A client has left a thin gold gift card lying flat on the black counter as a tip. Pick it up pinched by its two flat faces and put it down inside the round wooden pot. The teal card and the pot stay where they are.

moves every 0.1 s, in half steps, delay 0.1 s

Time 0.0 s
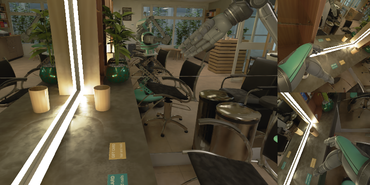C520 R541513411425555464482536591096t515488623i521606624m504606625r487607622l472604602e638543397 L497499266515559579599485492096t515512623i521394624m504394625r487393622l472396602e546537189

hold
Rm500498500
Ri498500500m500481499r500489501l500498501
Ri496500500m500456485r500458494l502476507
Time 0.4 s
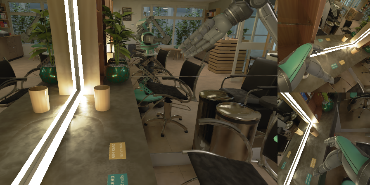C520 R541513411425555464482536591096t515488623i521606624m504605625r487606622l472604602e638543397 L497499266515559579599485492096t515512623i521394624m504394625r487393622l472396602e546537189

Ri495500500m502445462r502437467l506446496
Rm502458456r503449447l507439468
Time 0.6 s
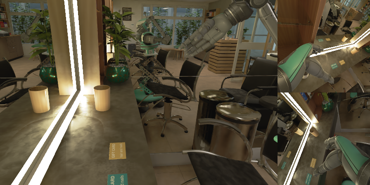C520 R541513411425555464482536591086t515488623i518605624m504573618r487578620l473590608e638543397 L497499266515559579599485492096t515512623i521394624m504394625r487393622l472396602e546537189

Ri498500500m502482468r502476456l505460455
Rr501496479l501489465
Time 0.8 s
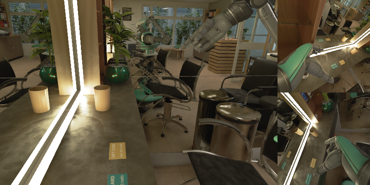C520 R541513411425555464482536591072t515488623i516604624m506545585r490540581l478542587e638543397 L497499266515559579599485492096t515512623i521394624m504394625r487393622l472396602e546537189

Rm500499494l500501483
Ri500499500m500500496r500501495
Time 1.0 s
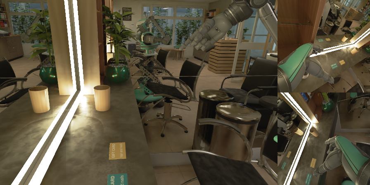C520 R541513411425555464482536592072t515488623i516605624m506544578r490540571l478539565e638543397 L497499266515559579599485492096t515512623i521394624m504394625r487393622l472396602e546537189

R492506497t500506501i500494501l501500496
R483514493503500499500t500511501i500489501
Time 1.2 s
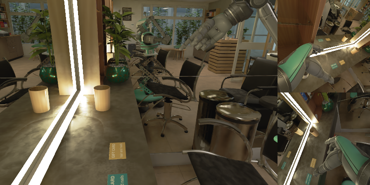C520 R541513411425555464482536592071t515488623i516604624m506544575r490540568l478539561e638543397 L497499266515559579599485492096t515512623i521394624m504394625r487393622l472396602e546537189

R464526486509498497500t500512501i499485501r500500499
R444540479521496494500t500513500i500486500
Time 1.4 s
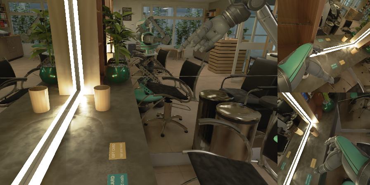C520 R539515410425556464482536592063t515494624i516599625m506544575r490540566l479539560e638543397 L497499266515559579599485492096t515512623i521394624m504394625r487393622l472396602e546537189

R436546474529494493500t500513500i500487500
R441544473533494491500t500513500i500488500
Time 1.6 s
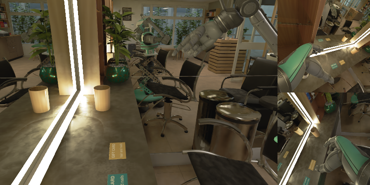C520 R534519408427560467482529594050t515501624i515589625m506544575r490540566l479539559e637542398 L497499266515559579599485492096t515512623i521394624m504394625r487393622l472396602e546537189

R446540473536496490500t500513500i500487500
R446538473537494491500t500511500i500488500
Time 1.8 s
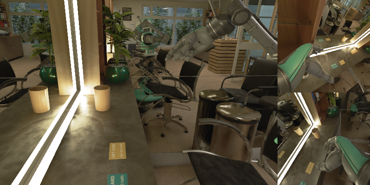C520 R525525405431568476480515597035t515511624i515579625m506544575r490540566l479539559e635540399 L497499266515559579599485492096t515512623i521394624m504394625r487393622l472396602e546537189

R446538473536494493500t500510500i500489500
R446538473534494492500t500509500i500496500
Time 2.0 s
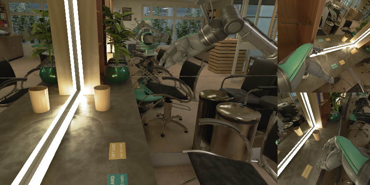C520 R519530402433573484478502598025t515518624i515572625m506544575r490540566l479539559e632537400 L497499266515559579599485492096t515512623i521394624m504394625r487393622l472396602e546537189

R447540472536494490500t500501500
R448540470537494491500t501509498i501488497m500500498r500500499l500500499
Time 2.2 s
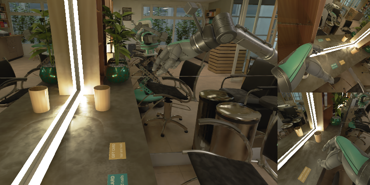C520 R513534400436577493476490597018t515523624i515569625m506544575r490540566l479539559e628534402 L497499266515559579599485492096t515512623i521394624m504394625r487393622l472396602e546537189

R450540471537494491500t500501500i500497500m500499500r500499500l500500501
R451542472537494491500t500506499i500495499r500500499l500500501
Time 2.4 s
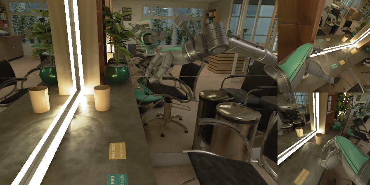C520 R508539397439579502474477594013t516526624i516563624m506544574r490540566l479539559e622531404 L497499266515559579599485492096t515512623i521394624m504394625r487393622l472396602e546537189

R453542473536494493500t501517495i502486495m500500498r500501498l500500498
R454542472536494493500t499500500i500501500m500501500r500501500l501500500
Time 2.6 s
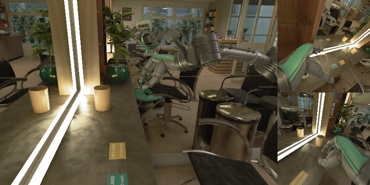C520 R502544394442581512471465589010t515528624i516563624m506543574r490540565l479539560e615529406 L497499266515559579599485492096t515512623i521394624m504394625r487393622l472396602e546537189

R456544473536494490500t500507499i500494499m500501499r500500499l500500499
R457546474536494490500t499491503i498512504m500500502r500500502l500500501
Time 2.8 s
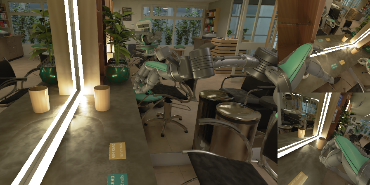C520 R497549392445580522467454583002t515534622i517558623m506544573r490541565l479539559e606529407 L497499266515559579599485492096t515512623i521394624m504394625r487393622l472396602e546537189

R460548473537494491500i499508502
R462548474537494491500r500500501
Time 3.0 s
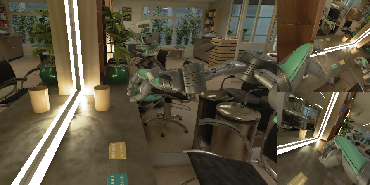C520 R493554389447579532463445575006t515532623i516561625m506544574r490540565l479539559e597532409 L497499266515559579599485492096t515512623i521394624m504394625r487393622l472396602e546537189

R463552476536494493500
R465556477536494493500
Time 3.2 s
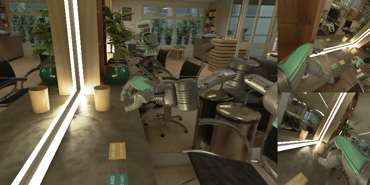C520 R489560387449576542460437566012t515528624i515566625m506544575r490541566l478539559e588538409 L497499266515559579599485492096t515512623i521394624m504394625r487393622l472396602e546537189

R469562477531494494500
R473568479519496496500
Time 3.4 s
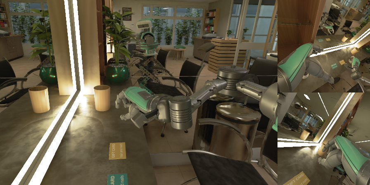C520 R485566384451571550456430557012t515527624i515566625m506544575r490540566l478539559e581545408 L497499266515559579599485492096t515512623i521394624m504394625r487393622l472396602e546537189

R479560484511498498500
R488542489
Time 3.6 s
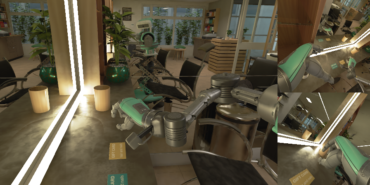C520 R482574382452569554455428552013t515527624i515566625m506544575r490540566l478539559e577551407 L497499266515559579599485492096t515512623i521394624m504394625r487393622l472396602e546537189

R495520497
R500506500
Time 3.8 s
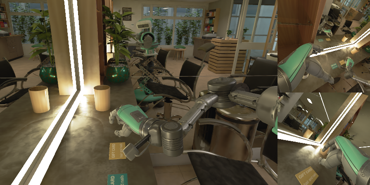C520 R481578382452568555454427551013t515527624i515566625m506544575r490540566l478539559e574555406 L497499266515559579599485492096t515512623i521394624m504394625r487393622l472396602e546537189

hold
hold
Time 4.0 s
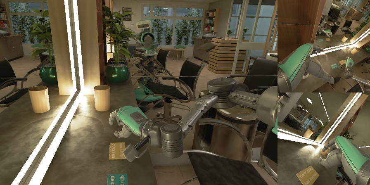C520 R481578382452568555454427551013t515527624i515566625m506544575r490540566l478539559e574556406 L497499266515559579599485492096t515512623i521394624m504394625r487393622l472396602e546537189

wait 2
R500498500
R500496500
hold
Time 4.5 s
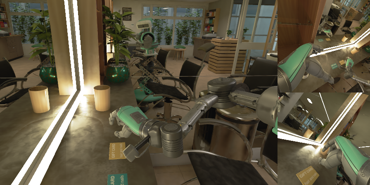C520 R481578382452568555454427551013t515527624i515566625m506544575r490540566l478539559e574555406 L497499266515559579599485492096t515512623i521394624m504394625r487393622l472396602e546537189

hold
R500502500
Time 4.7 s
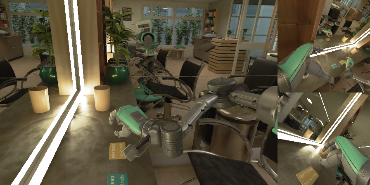C520 R481578382452568555454427551013t515527624i515566625m506544575r490540566l478539559e574555406 L497499266515559579599485492096t515512623i521394624m504394625r487393622l472396602e546537189

R496516502500502500500
R492530504
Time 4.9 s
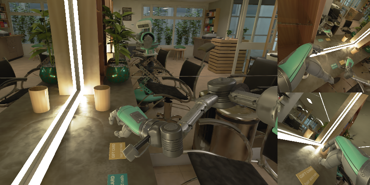C520 R481578382452568555455427551013t515527624i515566625m506544575r490540566l478539559e574555406 L497499266515559579599485492096t515512623i521394624m504394625r487393622l472396602e546537189

R491542506500504500500e491512496
R491550506500504500500
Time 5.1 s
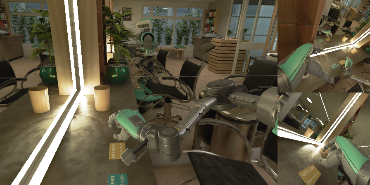C520 R480582382452568555455427551013t515527624i515566625m506544575r490540566l478539559e574557405 L497499266515559579599485492096t515512623i521394624m504394625r487393622l472396602e546537189

R492548504499504502500
R495546504
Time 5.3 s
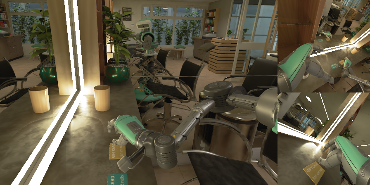C520 R479588383453568556456427552013t515527624i515566625m506544575r490540566l478539559e572559405 L497499266515559579599485492096t515512623i521394624m504394625r487393622l472396602e546537189

R498532503
R500518500
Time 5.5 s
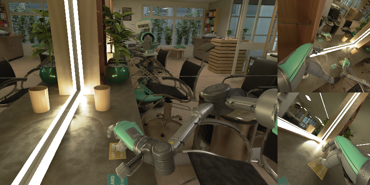C520 R478593383453568556457427553013t515527624i515566625m506544575r490540566l478539559e571561404 L497499266515559579599485492096t515512623i521394624m504394625r487393622l472396602e546537189

R500508500
hold
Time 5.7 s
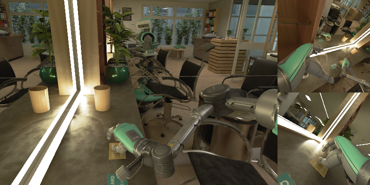C520 R478594383453568556457427553011t515529624i515566625m506544575r490540566l478539559e571562404 L497499266515559579599485492096t515512623i521394624m504394625r487393622l472396602e546537189

Rt500496501
hold
R502502501t500495501
R510502507t500494501
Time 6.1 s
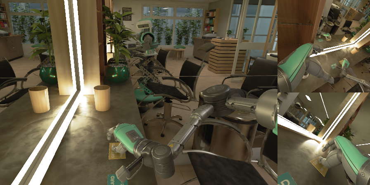C520 R478594383453568556457427553010t515530624i515566625m506544575r490540566l478539559e571562403 L497499266515559579599485492096t515512623i521394624m504394625r487393622l472396602e546537189

R519504515
R534504525t499493501
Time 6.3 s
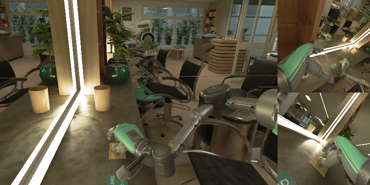C520 R479594383453568556457427553010t515530624i515566625m506544575r490540566l478539559e572561404 L497499266515559579599485492096t515512623i521394624m504394625r487393622l472396602e546537189

R547502534t498492501 L502498501
R555502539t498491501
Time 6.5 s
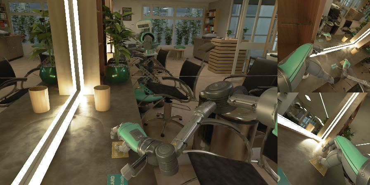C520 R482594386453568556457427553010t517530624i515566625m506544575r490540566l478539559e575558405 L497499266515559579599485492096t515512623i521394624m504394625r487393622l472396602e546537189

R557504540499502497500
R557504540t497491502
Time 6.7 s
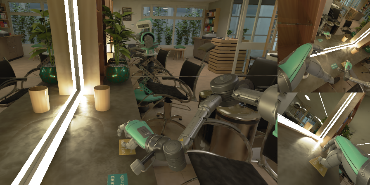C520 R486594389452568556457426552011t516529624i515566625m506544575r490540566l478539559e579552408 L497499266515559579599485492096t515512623i521394624m504394625r487393622l472396602e546537189

R555504539
R548504532t497490502
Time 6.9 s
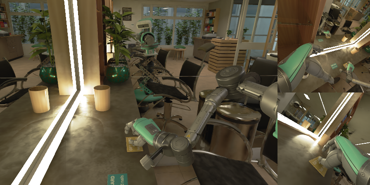C520 R494594394453568556457426553011t517529624i515566625m506544575r490540566l478539559e584545409 L497499266515559579599485492096t515512623i521394624m504394625r487393622l472396602e546537189

R540504527t496490501
R527504521t497489501
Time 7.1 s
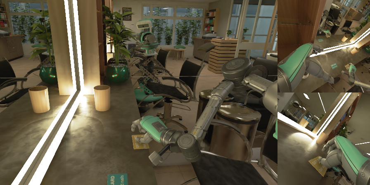C520 R499594398453568556457426552011t516529624i515566625m506544575r490540566l478539559e588538409 L497499266515559579599485492096t515512623i521394624m504394625r487393622l472396602e546537189

R516504513t497489501
R507506507
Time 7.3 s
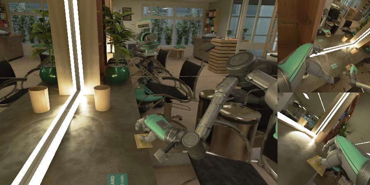C520 R502593400453568556457426552011t515529624i515566625m506544575r490540566l478539559e590534409 L497499266515559579599485492096t515512623i521394624m504394625r487393622l472396602e546537189

hold
Rt497489502
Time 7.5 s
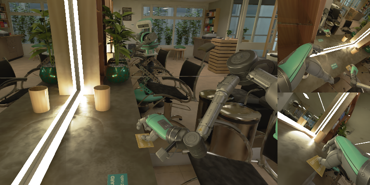C520 R503593401453568556457426552012t515528624i515566625m506544575r490540566l478539559e591533409 L497499266515559579599485492096t515512623i521394624m504394625r487393622l472396602e546537189

hold
R499498502500500500500
R489492505t497488501
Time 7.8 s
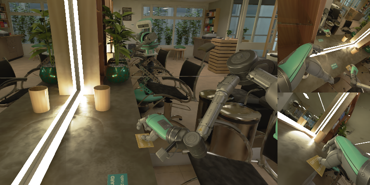C520 R503593401453568556457426552011t515529624i515566625m506544575r490540566l478539559e591533409 L497499266515559579599485492096t515512623i521394624m504394625r487393622l472396602e546537189

R484486506499500497500
R492478502
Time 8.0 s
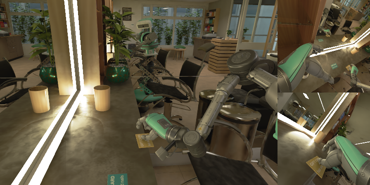C520 R502592401453568556457426553016t514524625i515566625m506544575r490540566l478539559e591533409 L497499266515559579599485492096t515512623i521394624m504394625r487393622l472396602e546537189

R503472495t500496500
R507480493t502506500
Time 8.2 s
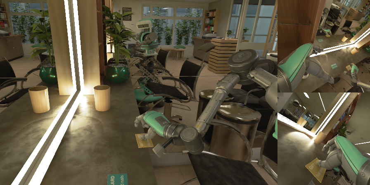C520 R501590401454569556456427553022t512518625i515566625m506544575r490540566l478539559e591532408 L497499266515559579599485492096t515512623i521394624m504394625r487393622l472396602e546537189

Rt503509499
R502498501
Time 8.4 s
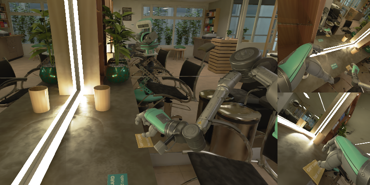C520 R502588401454569556456427553022t513518625i515566625m506544575r490540566l478539559e592531408 L497499266515559579599485492096t515512623i521394624m504394625r487393622l472396602e546537189

Rt501505499
R497498498
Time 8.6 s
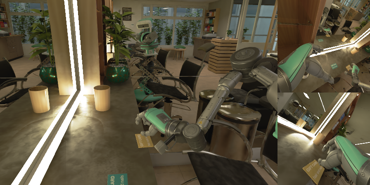C520 R502588401454568556456427553015t515525625i515566625m506544575r490540566l478539559e592531408 L497499266515559579599485492096t515512623i521394624m504394625r487393622l472396602e546537189

R486496478502500501500
R476496457
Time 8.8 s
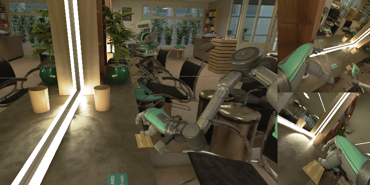C520 R502588400454568556456427553013t515527624i515566625m506544575r490540566l478539559e592531408 L497499266515559579599485492096t515512623i521394624m504394625r487393622l472396602e546537189

R471496440505500503500
R473494432509500508500
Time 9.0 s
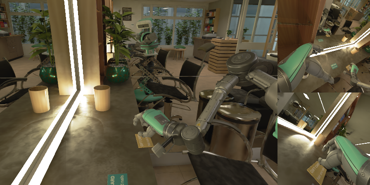C520 R499587396453568557457427552013t515527624i515566625m506544575r490540566l478539559e589536409 L497499266515559579599485492096t515512623i521394624m504394625r487393622l472396602e546537189

R491496431516500513500
R508496438521502516500
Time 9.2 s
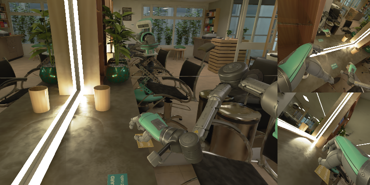C520 R496587388452565559459424550013t515527624i515566625m506544575r490540566l478539559e583546409 L497499266515559579599485492096t515512623i521394624m504394625r487393622l472396602e546537189

R518498459517502514500
R521500480511500512500e502538494
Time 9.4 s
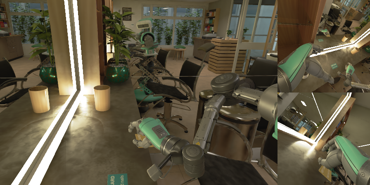C520 R497586382449558564464418545013t515527624i515566625m506544575r490540566l478539559e578555407 L497499266515559579599485492096t515512623i521394624m504394625r487393622l472396602e546537189

R518502488509498508500e520540499
R519504493510498507500e528544497
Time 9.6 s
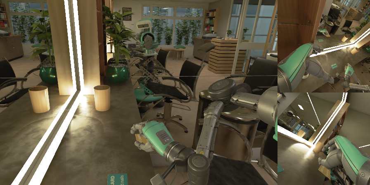C520 R499586379447553566468415541013t515527624i515566625m506544575r490540566l478539559e578559406 L497499266515559579599485492096t515512623i521394624m504394625r487393622l472396602e546537189

R521502494509500508500e527538496
R527502496511500509500e524526497
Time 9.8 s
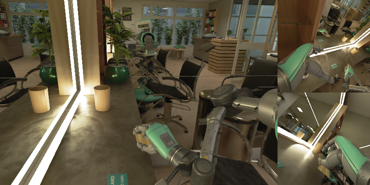C520 R501586379445549568469413538013t515527624i515566625m506544575r490540566l478539559e581564406 L497499266515559579599485492096t515512623i521394624m504394625r487393622l472396602e546537189

R543508500516496513500e534510503
R557514504519492518500e545498508
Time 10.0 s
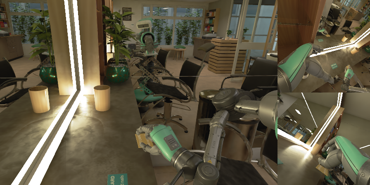C520 R504586378444545570472410535013t515527624i515566625m506544575r490540566l478539559e583567405 L497499266515559579599485492096t515512623i521394624m504394625r487393622l472396602e546537189

R557518509520488521500e543490507
R552522513520486521500e542488506
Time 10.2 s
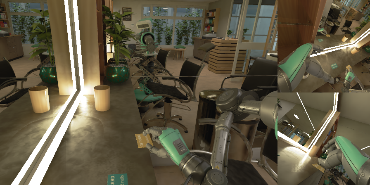C520 R510587379439536571477407527013t515527624i515566625m506544575r490540566l478539559e588566406 L497499266515559579599485492096t515512623i521394624m504394625r487393622l472396602e546537189

R542526516521486519500e537494503
R535528516518486519500e536504500
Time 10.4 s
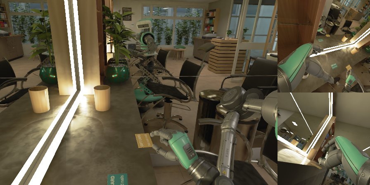C520 R515589380433525570483403519013t515527624i515566625m506544575r490540566l478539559e592565407 L497499266515559579599485492096t515512623i521394624m504394625r487393622l472396602e546537189

R523534516517486521500e539524492
R513536513517488521500e540540486
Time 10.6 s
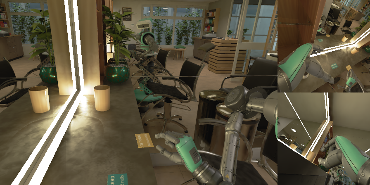C520 R519592382428515568490401510013t515527624i515566625m506544575r490540566l478539559e596565407 L497499266515559579599485492096t515512623i521394624m504394625r487393622l472396602e546537189

R503536509513490513500e541544482
R497530508507494507500e533536483
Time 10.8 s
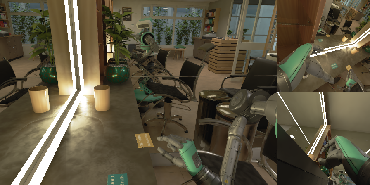C520 R520594383425507565495400505013t515527624i515566625m506544575r490540566l478539559e601569406 L497499266515559579599485492096t515512623i521394624m504394625r487393622l472396602e546537189

R497516505e517520489
hold
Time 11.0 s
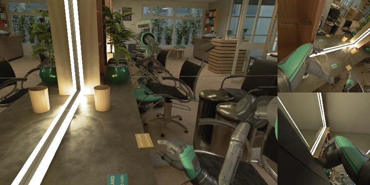C520 R520599384422500563500400500013t515527624i515566625m506544575r490540566l478539559e605573404 L497499266515559579599485492096t515512623i521394624m504394625r487393622l472396602e546537189

hold
hold
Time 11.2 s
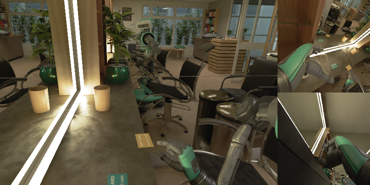C520 R520599384422499563500400500013t515527624i515566625m506544575r490540566l478539559e605574403 L497499266515559579599485492096t515512623i521394624m504394625r487393622l472396602e546537189

R492500509498498499500t500503500i500496500e509504497
R482502517t500504500i500495500e516510494
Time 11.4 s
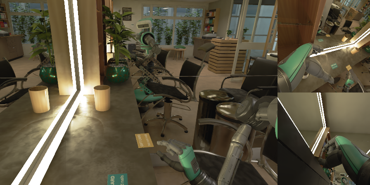C520 R520599384422500562500400500013t515527624i515566625m506544575r490540566l478539559e605574403 L497499266515559579599485492096t515512623i521394624m504394625r487393622l472396602e546537189

R477502521t500504500i500495500e518514491
R476500522t500504500i500495500e517516489
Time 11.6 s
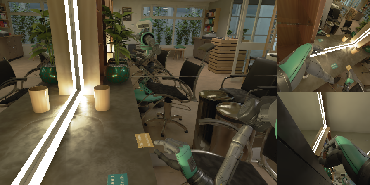C520 R518600387421500562500400500008t515530624i516563626m506543575r490540566l478539559e607575403 L497499266515559579599485492096t515512623i521394624m504394625r487393622l472396602e546537189

R481500518t500504500i500495500e509510494
R489502509t500504500i501495500
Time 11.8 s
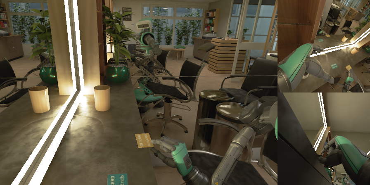C520 R515600389422500562500400500005t515532624i516560626m506543575r490540566l478539559e609577402 L497499266515559579599485492096t515512623i521394624m504394625r487393622l472396602e546537189

R495500504t500504500i501494500
R499500502t500504500i501495500
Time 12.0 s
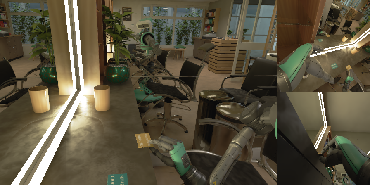C520 R514600390422500562500400500001t515534624i516557626m506543575r490540566l478539559e609577401 L497499266515559579599485492096t515512623i521394624m504394625r487393622l472396602e546537189

Rt500504500i501494500
Rt500504500
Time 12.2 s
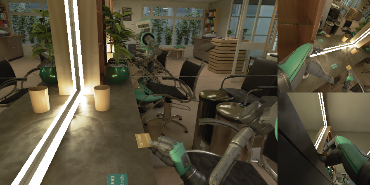C520 R514600390422501562500400500000t515537624i517554626m506543575r490540566l478539559e609577401 L497499266515559579599485492096t515512623i521394624m504394625r487393622l472396602e546537189

Rt500504500
Rt500501499i500498499
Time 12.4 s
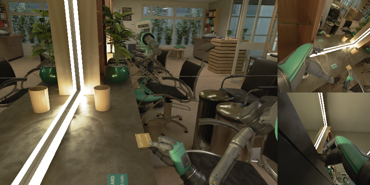C520 R514600390422500562500400500000t515538625i517552626m506543575r490540566l478539559e609577401 L497499266515559579599485492096t515512623i521394624m504394625r487393622l472396602e546537189

Rt500505498i500493498m500500498r500500499l500500499
Rt501509497i502489496m500500497r500500497l501500497
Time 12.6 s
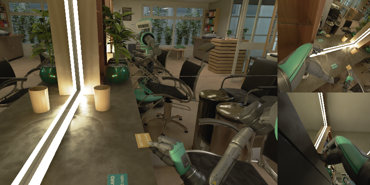C520 R514600390422500562500400500000t515538624i517552626m506543575r490540566l478539559e609577401 L497499266515559579599485492096t515512623i521394624m504394625r487393622l472396602e546537189

Rt501511496i502488495m500500497
Rt501511496i502489496m500500497r500500497
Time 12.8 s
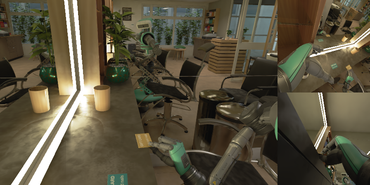C520 R514600390422500562500400500000t515539624i517551625m506544573r490540565l478539558e609577401 L497499266515559579599485492096t515512623i521394624m504394625r487393622l472396602e546537189

Rm500500497r500500497l501501498
Rm500500497l501501498
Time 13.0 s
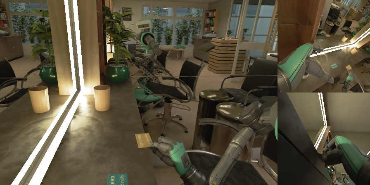C520 R514600390422500562500400500000t515540624i517551625m506544571r490540562l479539556e609577401 L497499266515559579599485492096t515512623i521394624m504394625r487393622l472396602e546537189

Rm500500497r500500497l500500498
Rm500500497r500500497l500500498
hold
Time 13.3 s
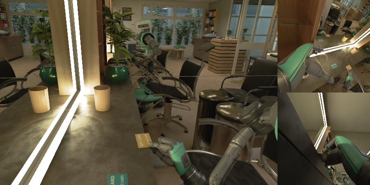C520 R514600390422500562500400500000t515539624i517550625m506544568r490540561l479540555e609577401 L497499266515559579599485492096t515512623i521394624m504394625r487393622l472396602e546537189

Rm500500497r500501497l500501498
hold
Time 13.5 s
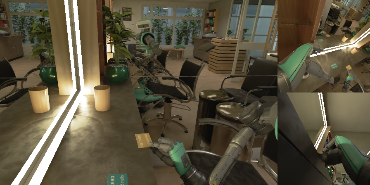C520 R514600390422500562500400500000t515539624i517550625m506544566r490540558l479540553e609577401 L497499266515559579599485492096t515512623i521394624m504394625r487393622l472396602e546537189

hold
R500486500m500501498r499501499l500501499e509500497
R497470501497500501500e521496497
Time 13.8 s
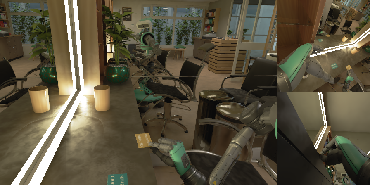C520 R514600390422500562500400500000t515539624i517550625m506544565r490541557l479541552e609577401 L497499266515559579599485492096t515512623i521394624m504394625r487393622l472396602e546537189

R489450502487500498500e519484503
R479436506476500496500r500502499
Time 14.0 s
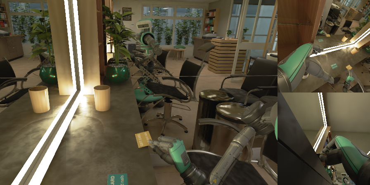C520 R514598390422501562500400501000t515539624i518550625m506544564r490541557l478541552e611577401 L497499266515559579599485492096t515512623i521394624m504394625r487393622l472396602e546537189

R473438508469500496500
R471448512466500497500
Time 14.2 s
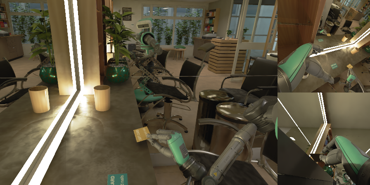C520 R511590391422508562498401510000t515539624i518550625m506545563r490542556l478542551e612574402 L497499266515559579599485492096t515512623i521394624m504394625r487393622l472396602e546537189

R468452515464500496500
R468450519464500496500e501502498
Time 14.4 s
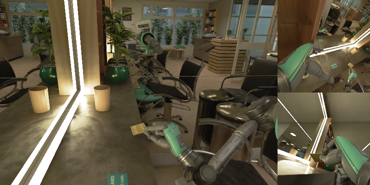C520 R508585393422517560497403523000t515539624i518550625m506545563r490543556l478542551e613574402 L497499266515559579599485492096t515512623i521394624m504394625r487393622l472396602e546537189

R468450527467500495500
R468452529467500495500
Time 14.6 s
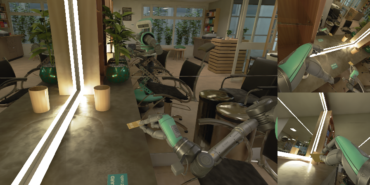C520 R504580395423526558496407536000t515539624i518550625m506545563r490543556l478542551e614574402 L497499266515559579599485492096t515512623i521394624m504394625r487393622l472396602e546537189

R469452535464502496500
R469452542464502496500e487512498
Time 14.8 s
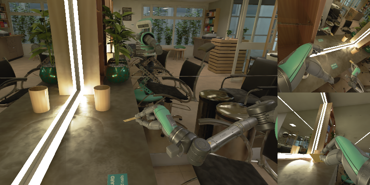C520 R502577398423533555494411545000t515539624i518550625m506545563r490543556l478542551e614575401 L497499266515559579599485492096t515512623i521394624m504394625r487393622l472396602e546537189

R467452545467500495500e479504503
R467454550467500495500e469498506
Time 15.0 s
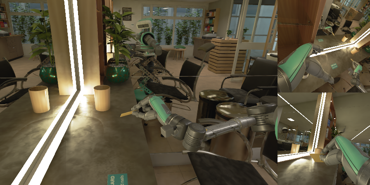C520 R497571403424543549493420560000t515539624i518550625m506545563r490543556l478542551e613577401 L497499266515559579599485492096t515512623i521394624m504394625r487393622l472396602e546537189

R464456558466502494500
R460456560466502494500t502510497
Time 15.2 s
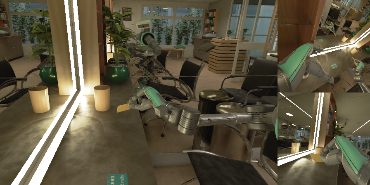C520 R494566408425550543492429570000t515540624i518550625m506545563r490543556l478542551e610577402 L497499266515559579599485492096t515512623i521394624m504394625r487393622l472396602e546537189

R458456563464502496500
R456460569464502496500
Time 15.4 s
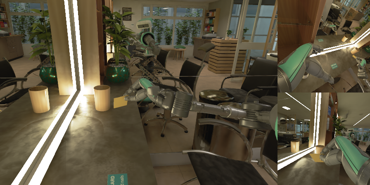C520 R489562414426557536491439579000t515539624i518550625m506545563r490543556l478542551e605576403 L497499266515559579599485492096t515512623i521394624m504394625r487393622l472396602e546537189

R456462574466502494500e449456519
R455464575466502494500e449444519
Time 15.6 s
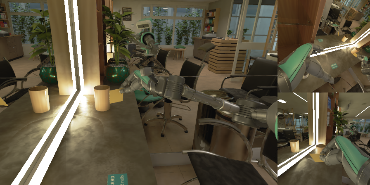C520 R486559419426561529490448585000t515539624i518550625m506545563r490543556l478542551e599573404 L497499266515559579599485492096t515512623i521394624m504394625r487393622l472396602e546537189

R456466577466502494500e451440516
R457468579466504494500e455432513
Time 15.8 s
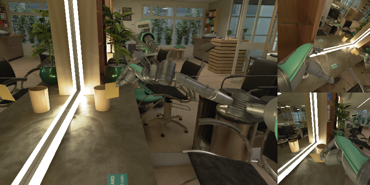C520 R480554428428567519489463592000t515539624i518550625m506545563r490543556l478542551e594567406 L497499266515559579599485492096t515512623i521394624m504394625r487393622l472396602e546537189

R463474581466504494500e457426510
R466476583467502495500
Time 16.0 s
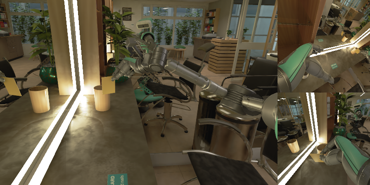C520 R476552434429569512489473596000t515539624i518550625m506545563r490543556l478542551e589560408 L497499266515559579599485492096t515512623i521394624m504394625r487393622l472396602e546537189

R466480590470502494500
R464484597476502496500
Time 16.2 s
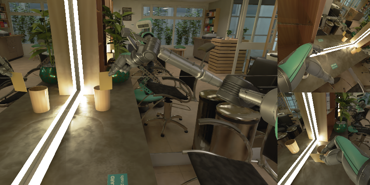C520 R471549444431572500489489599000t515539624i518550625m506545563r490543556l478542551e585552409 L497499266515559579599485492096t515512623i521394624m504394625r487393622l472396602e546537189

R466490590487504498500
R472496578t503511497
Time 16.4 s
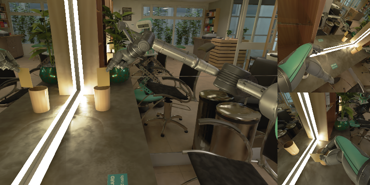C520 R468547451431573494489497599000t515539624i518550625m506545563r490543556l478542551e580541408 L497499266515559579599485492096t515512623i521394624m504394625r487393622l472396602e546537189

R479502556
R487504534
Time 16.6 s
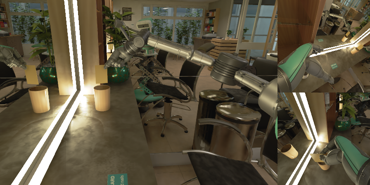C520 R464546462431572492489501599000t515539624i518550625m506545563r490543556l478542551e575532405 L497499266515559579599485492096t515512623i521394624m504394625r487393622l472396602e546537189

R493504517
hold
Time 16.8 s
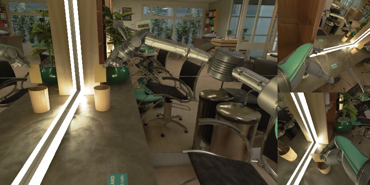C520 R462546466431572492490501599000t516540624i518550625m506545563r490543556l478542551e571530403 L497499266515559579599485492096t515512623i521394624m504394625r487393622l472396602e546537189

hold
hold
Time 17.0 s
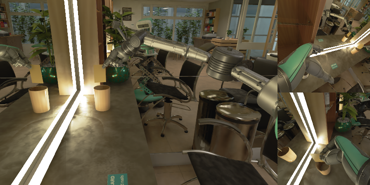C520 R462547466431572493490501600000t516540624i518550625m506545563r490543556l478542551e570529403 L497499266515559579599485492096t515512623i521394624m504394625r487393622l472396602e546537189

hold
hold
R501498503
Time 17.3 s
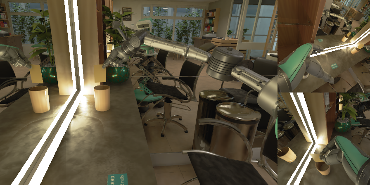C520 R462547466431572493490500600000t516540624i518550625m506545563r490543556l478542551e570529403 L497499266515559579599485492096t515512623i521394624m504394625r487393622l472396602e546537189

hold
R502498501
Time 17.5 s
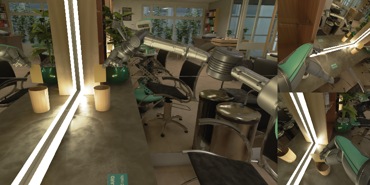C520 R462547467431572493490500600000t516540624i518550625m506545563r490543556l478542551e570529403 L497499266515559579599485492096t515512623i521394624m504394625r487393622l472396602e546537189

hold
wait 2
R502510504496500499500
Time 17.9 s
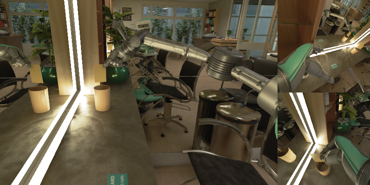C520 R462546467431572493490500600000t516540624i518550625m506545563r490543556l478542551e570529403 L497499266515559579599485492096t515512623i521394624m504394625r487393622l472396602e546537189

R504522508494500498500
R504536505
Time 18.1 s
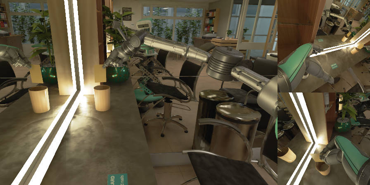C520 R462547467431572492490502600000t516540624i518550625m506545563r490543556l478542551e570529403 L497499266515559579599485492096t515512623i521394624m504394625r487393622l472396602e546537189

R503550502498500499500
R502556501
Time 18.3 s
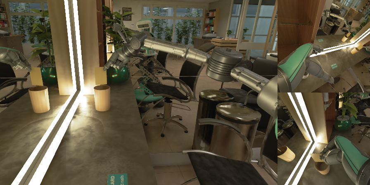C520 R463551468432573491490503599000t516540624i518550625m506545563r490543556l478542551e570530403 L497499266515559579599485492096t515512623i521394624m504394625r487393622l472396602e546537189

R500556500
R500554500
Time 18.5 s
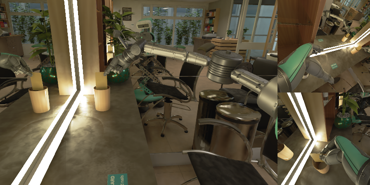C520 R463557468432573491490503599000t516540624i518550625m506545563r490543556l478542551e571533404 L497499266515559579599485492096t515512623i521394624m504394625r487393622l472396602e546537189

R502552501499500502500
R501544498
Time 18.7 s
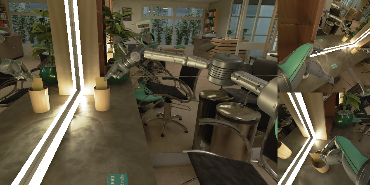C520 R463563468432573491491503599000t516540624i518550625m506545563r490543556l478542551e572534405 L497499266515559579599485492096t515512623i521394624m504394625r487393622l472396602e546537189

R501536498
R500524500
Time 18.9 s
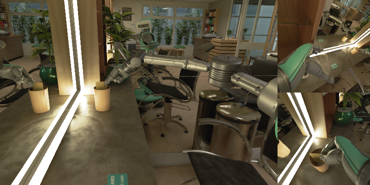C520 R463568468432572491490504599000t516540624i518550625m506545563r490543556l478542551e572536405 L497499266515559579599485492096t515512623i521394624m504394625r487393622l472396602e546537189

R500514500
hold
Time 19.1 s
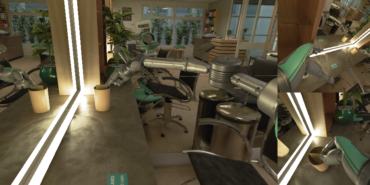C520 R463571468432572491490503599000t516540624i518550625m506545563r490543556l478542551e573537405 L497499266515559579599485492096t515512623i521394624m504394625r487393622l472396602e546537189

hold
hold
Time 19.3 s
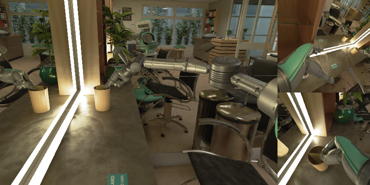C520 R463572468432572491490503599000t516540624i518550625m506545563r490543556l478542551e572537405 L497499266515559579599485492096t515512623i521394624m504394625r487393622l472396602e546537189

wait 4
Rt501506498i500495498
R499502497t499500500i500501500
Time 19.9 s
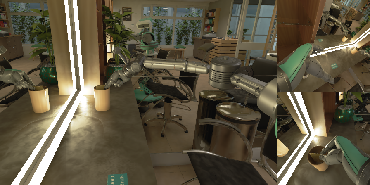C520 R463572468432572491490503599000t516540624i518550625m506545563r490543556l478542551e572537405 L497499266515559579599485492096t515512623i521394624m504394625r487393622l472396602e546537189

Rt500499500
R500502500t500498500i500501500
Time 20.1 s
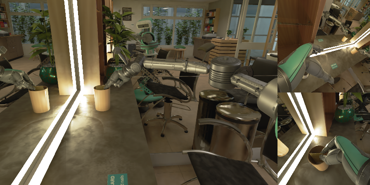C520 R463572467432572491490503599000t515539624i517552626m506545563r490543556l478542551e573537405 L497499266515559579599485492096t515512623i521394624m504394625r487393622l472396602e546537189

R502498501t501497500i500501500
R502492501t501497500i500502500
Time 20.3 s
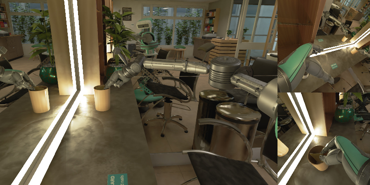C520 R463573468432572491490503599000t515538625i517553626m506545563r490543556l478542551e572537405 L497499266515559579599485492096t515512623i521394624m504394625r487393622l472396602e546537189

R502478501t500492500i499510500m500499504r500498504l500499501
R504462501t500489500i498513500m500499507r500499503l501498505
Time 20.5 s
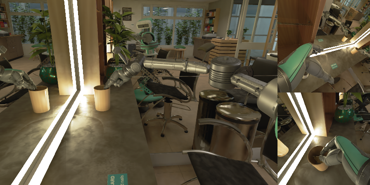C520 R463572468432572491490503599000t516536624i517554626m506545563r490543556l478541551e573537405 L497499266515559579599485492096t515512623i521394624m504394625r487393622l472396602e546537189

R518438502t500492500m500500505r500498507l500499504
R531420504t500496500m500500502r500500504l500499503
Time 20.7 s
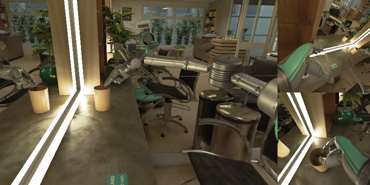C520 R464567468432572491490504599009t515529625i516563626m506544568r490542559l479540554e573536405 L497499266515559579599485492096t515512623i521394624m504394625r487393622l472396602e546537189

R546420507m500500502r500500504l500500502
R557432509m500501503r500500502
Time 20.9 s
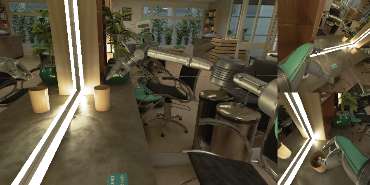C520 R468558468432572491490504599013t515527624i515566626m506544569r490541562l478540556e575537406 L497499266515559579599485492096t515512623i521394624m504394625r487393622l472396602e546537189

R548454508503500499500m500501503r500500502l501500502
R530474506m500500502
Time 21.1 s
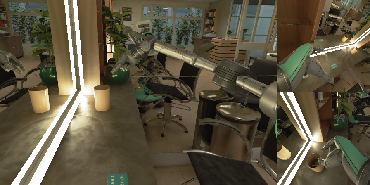C520 R474551469432572490490504599013t515527624i515566626m506544571r490541564l478540557e579540408 L497499266515559579599485492096t515512623i521394624m504394625r487393622l472396602e546537189

R515490503500500500500m500500502r500499501l500500502
Rr500499501l500500502
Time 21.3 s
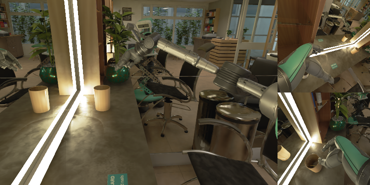C520 R476550470432573491490503599014t515527624i515566626m506544572r490541564l479540558e581542408 L497499266515559579599485492096t515512623i521394624m504394625r487393622l472396602e546537189

Rm500500502r500499501
hold
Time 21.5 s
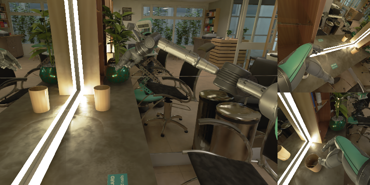C520 R476550469432573491490504599014t515527624i515566626m506544573r490541565l478539559e581543408 L497499266515559579599485492096t515512623i521394624m504394625r487393622l472396602e546537189

Rm500499501r500500501
hold
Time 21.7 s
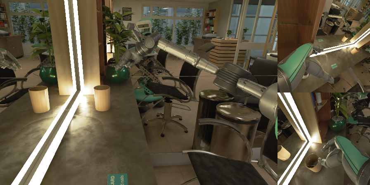C520 R476550469432573491490504599013t515527624i515566626m506544574r490540566l478539559e581543408 L497499266515559579599485492096t515512623i521394624m504394625r487393622l472396602e546537189

hold
hold
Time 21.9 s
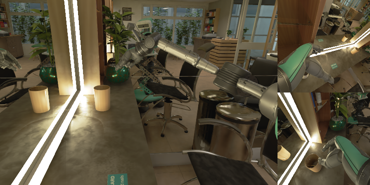C520 R476550469432573491490504599013t515527624i515566626m506543574r490540566l478539559e581543408 L497499266515559579599485492096t515512623i521394624m504394625r487393622l472396602e546537189

hold
hold
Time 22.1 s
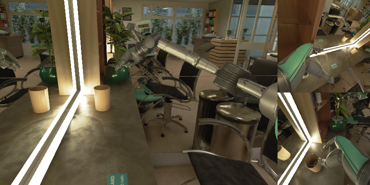C520 R476550469432573491490504599013t515527624i515566626m506543574r490540566l478539559e581543408 L497499266515559579599485492096t515512623i521394624m504394625r487393622l472396602e546537189

done
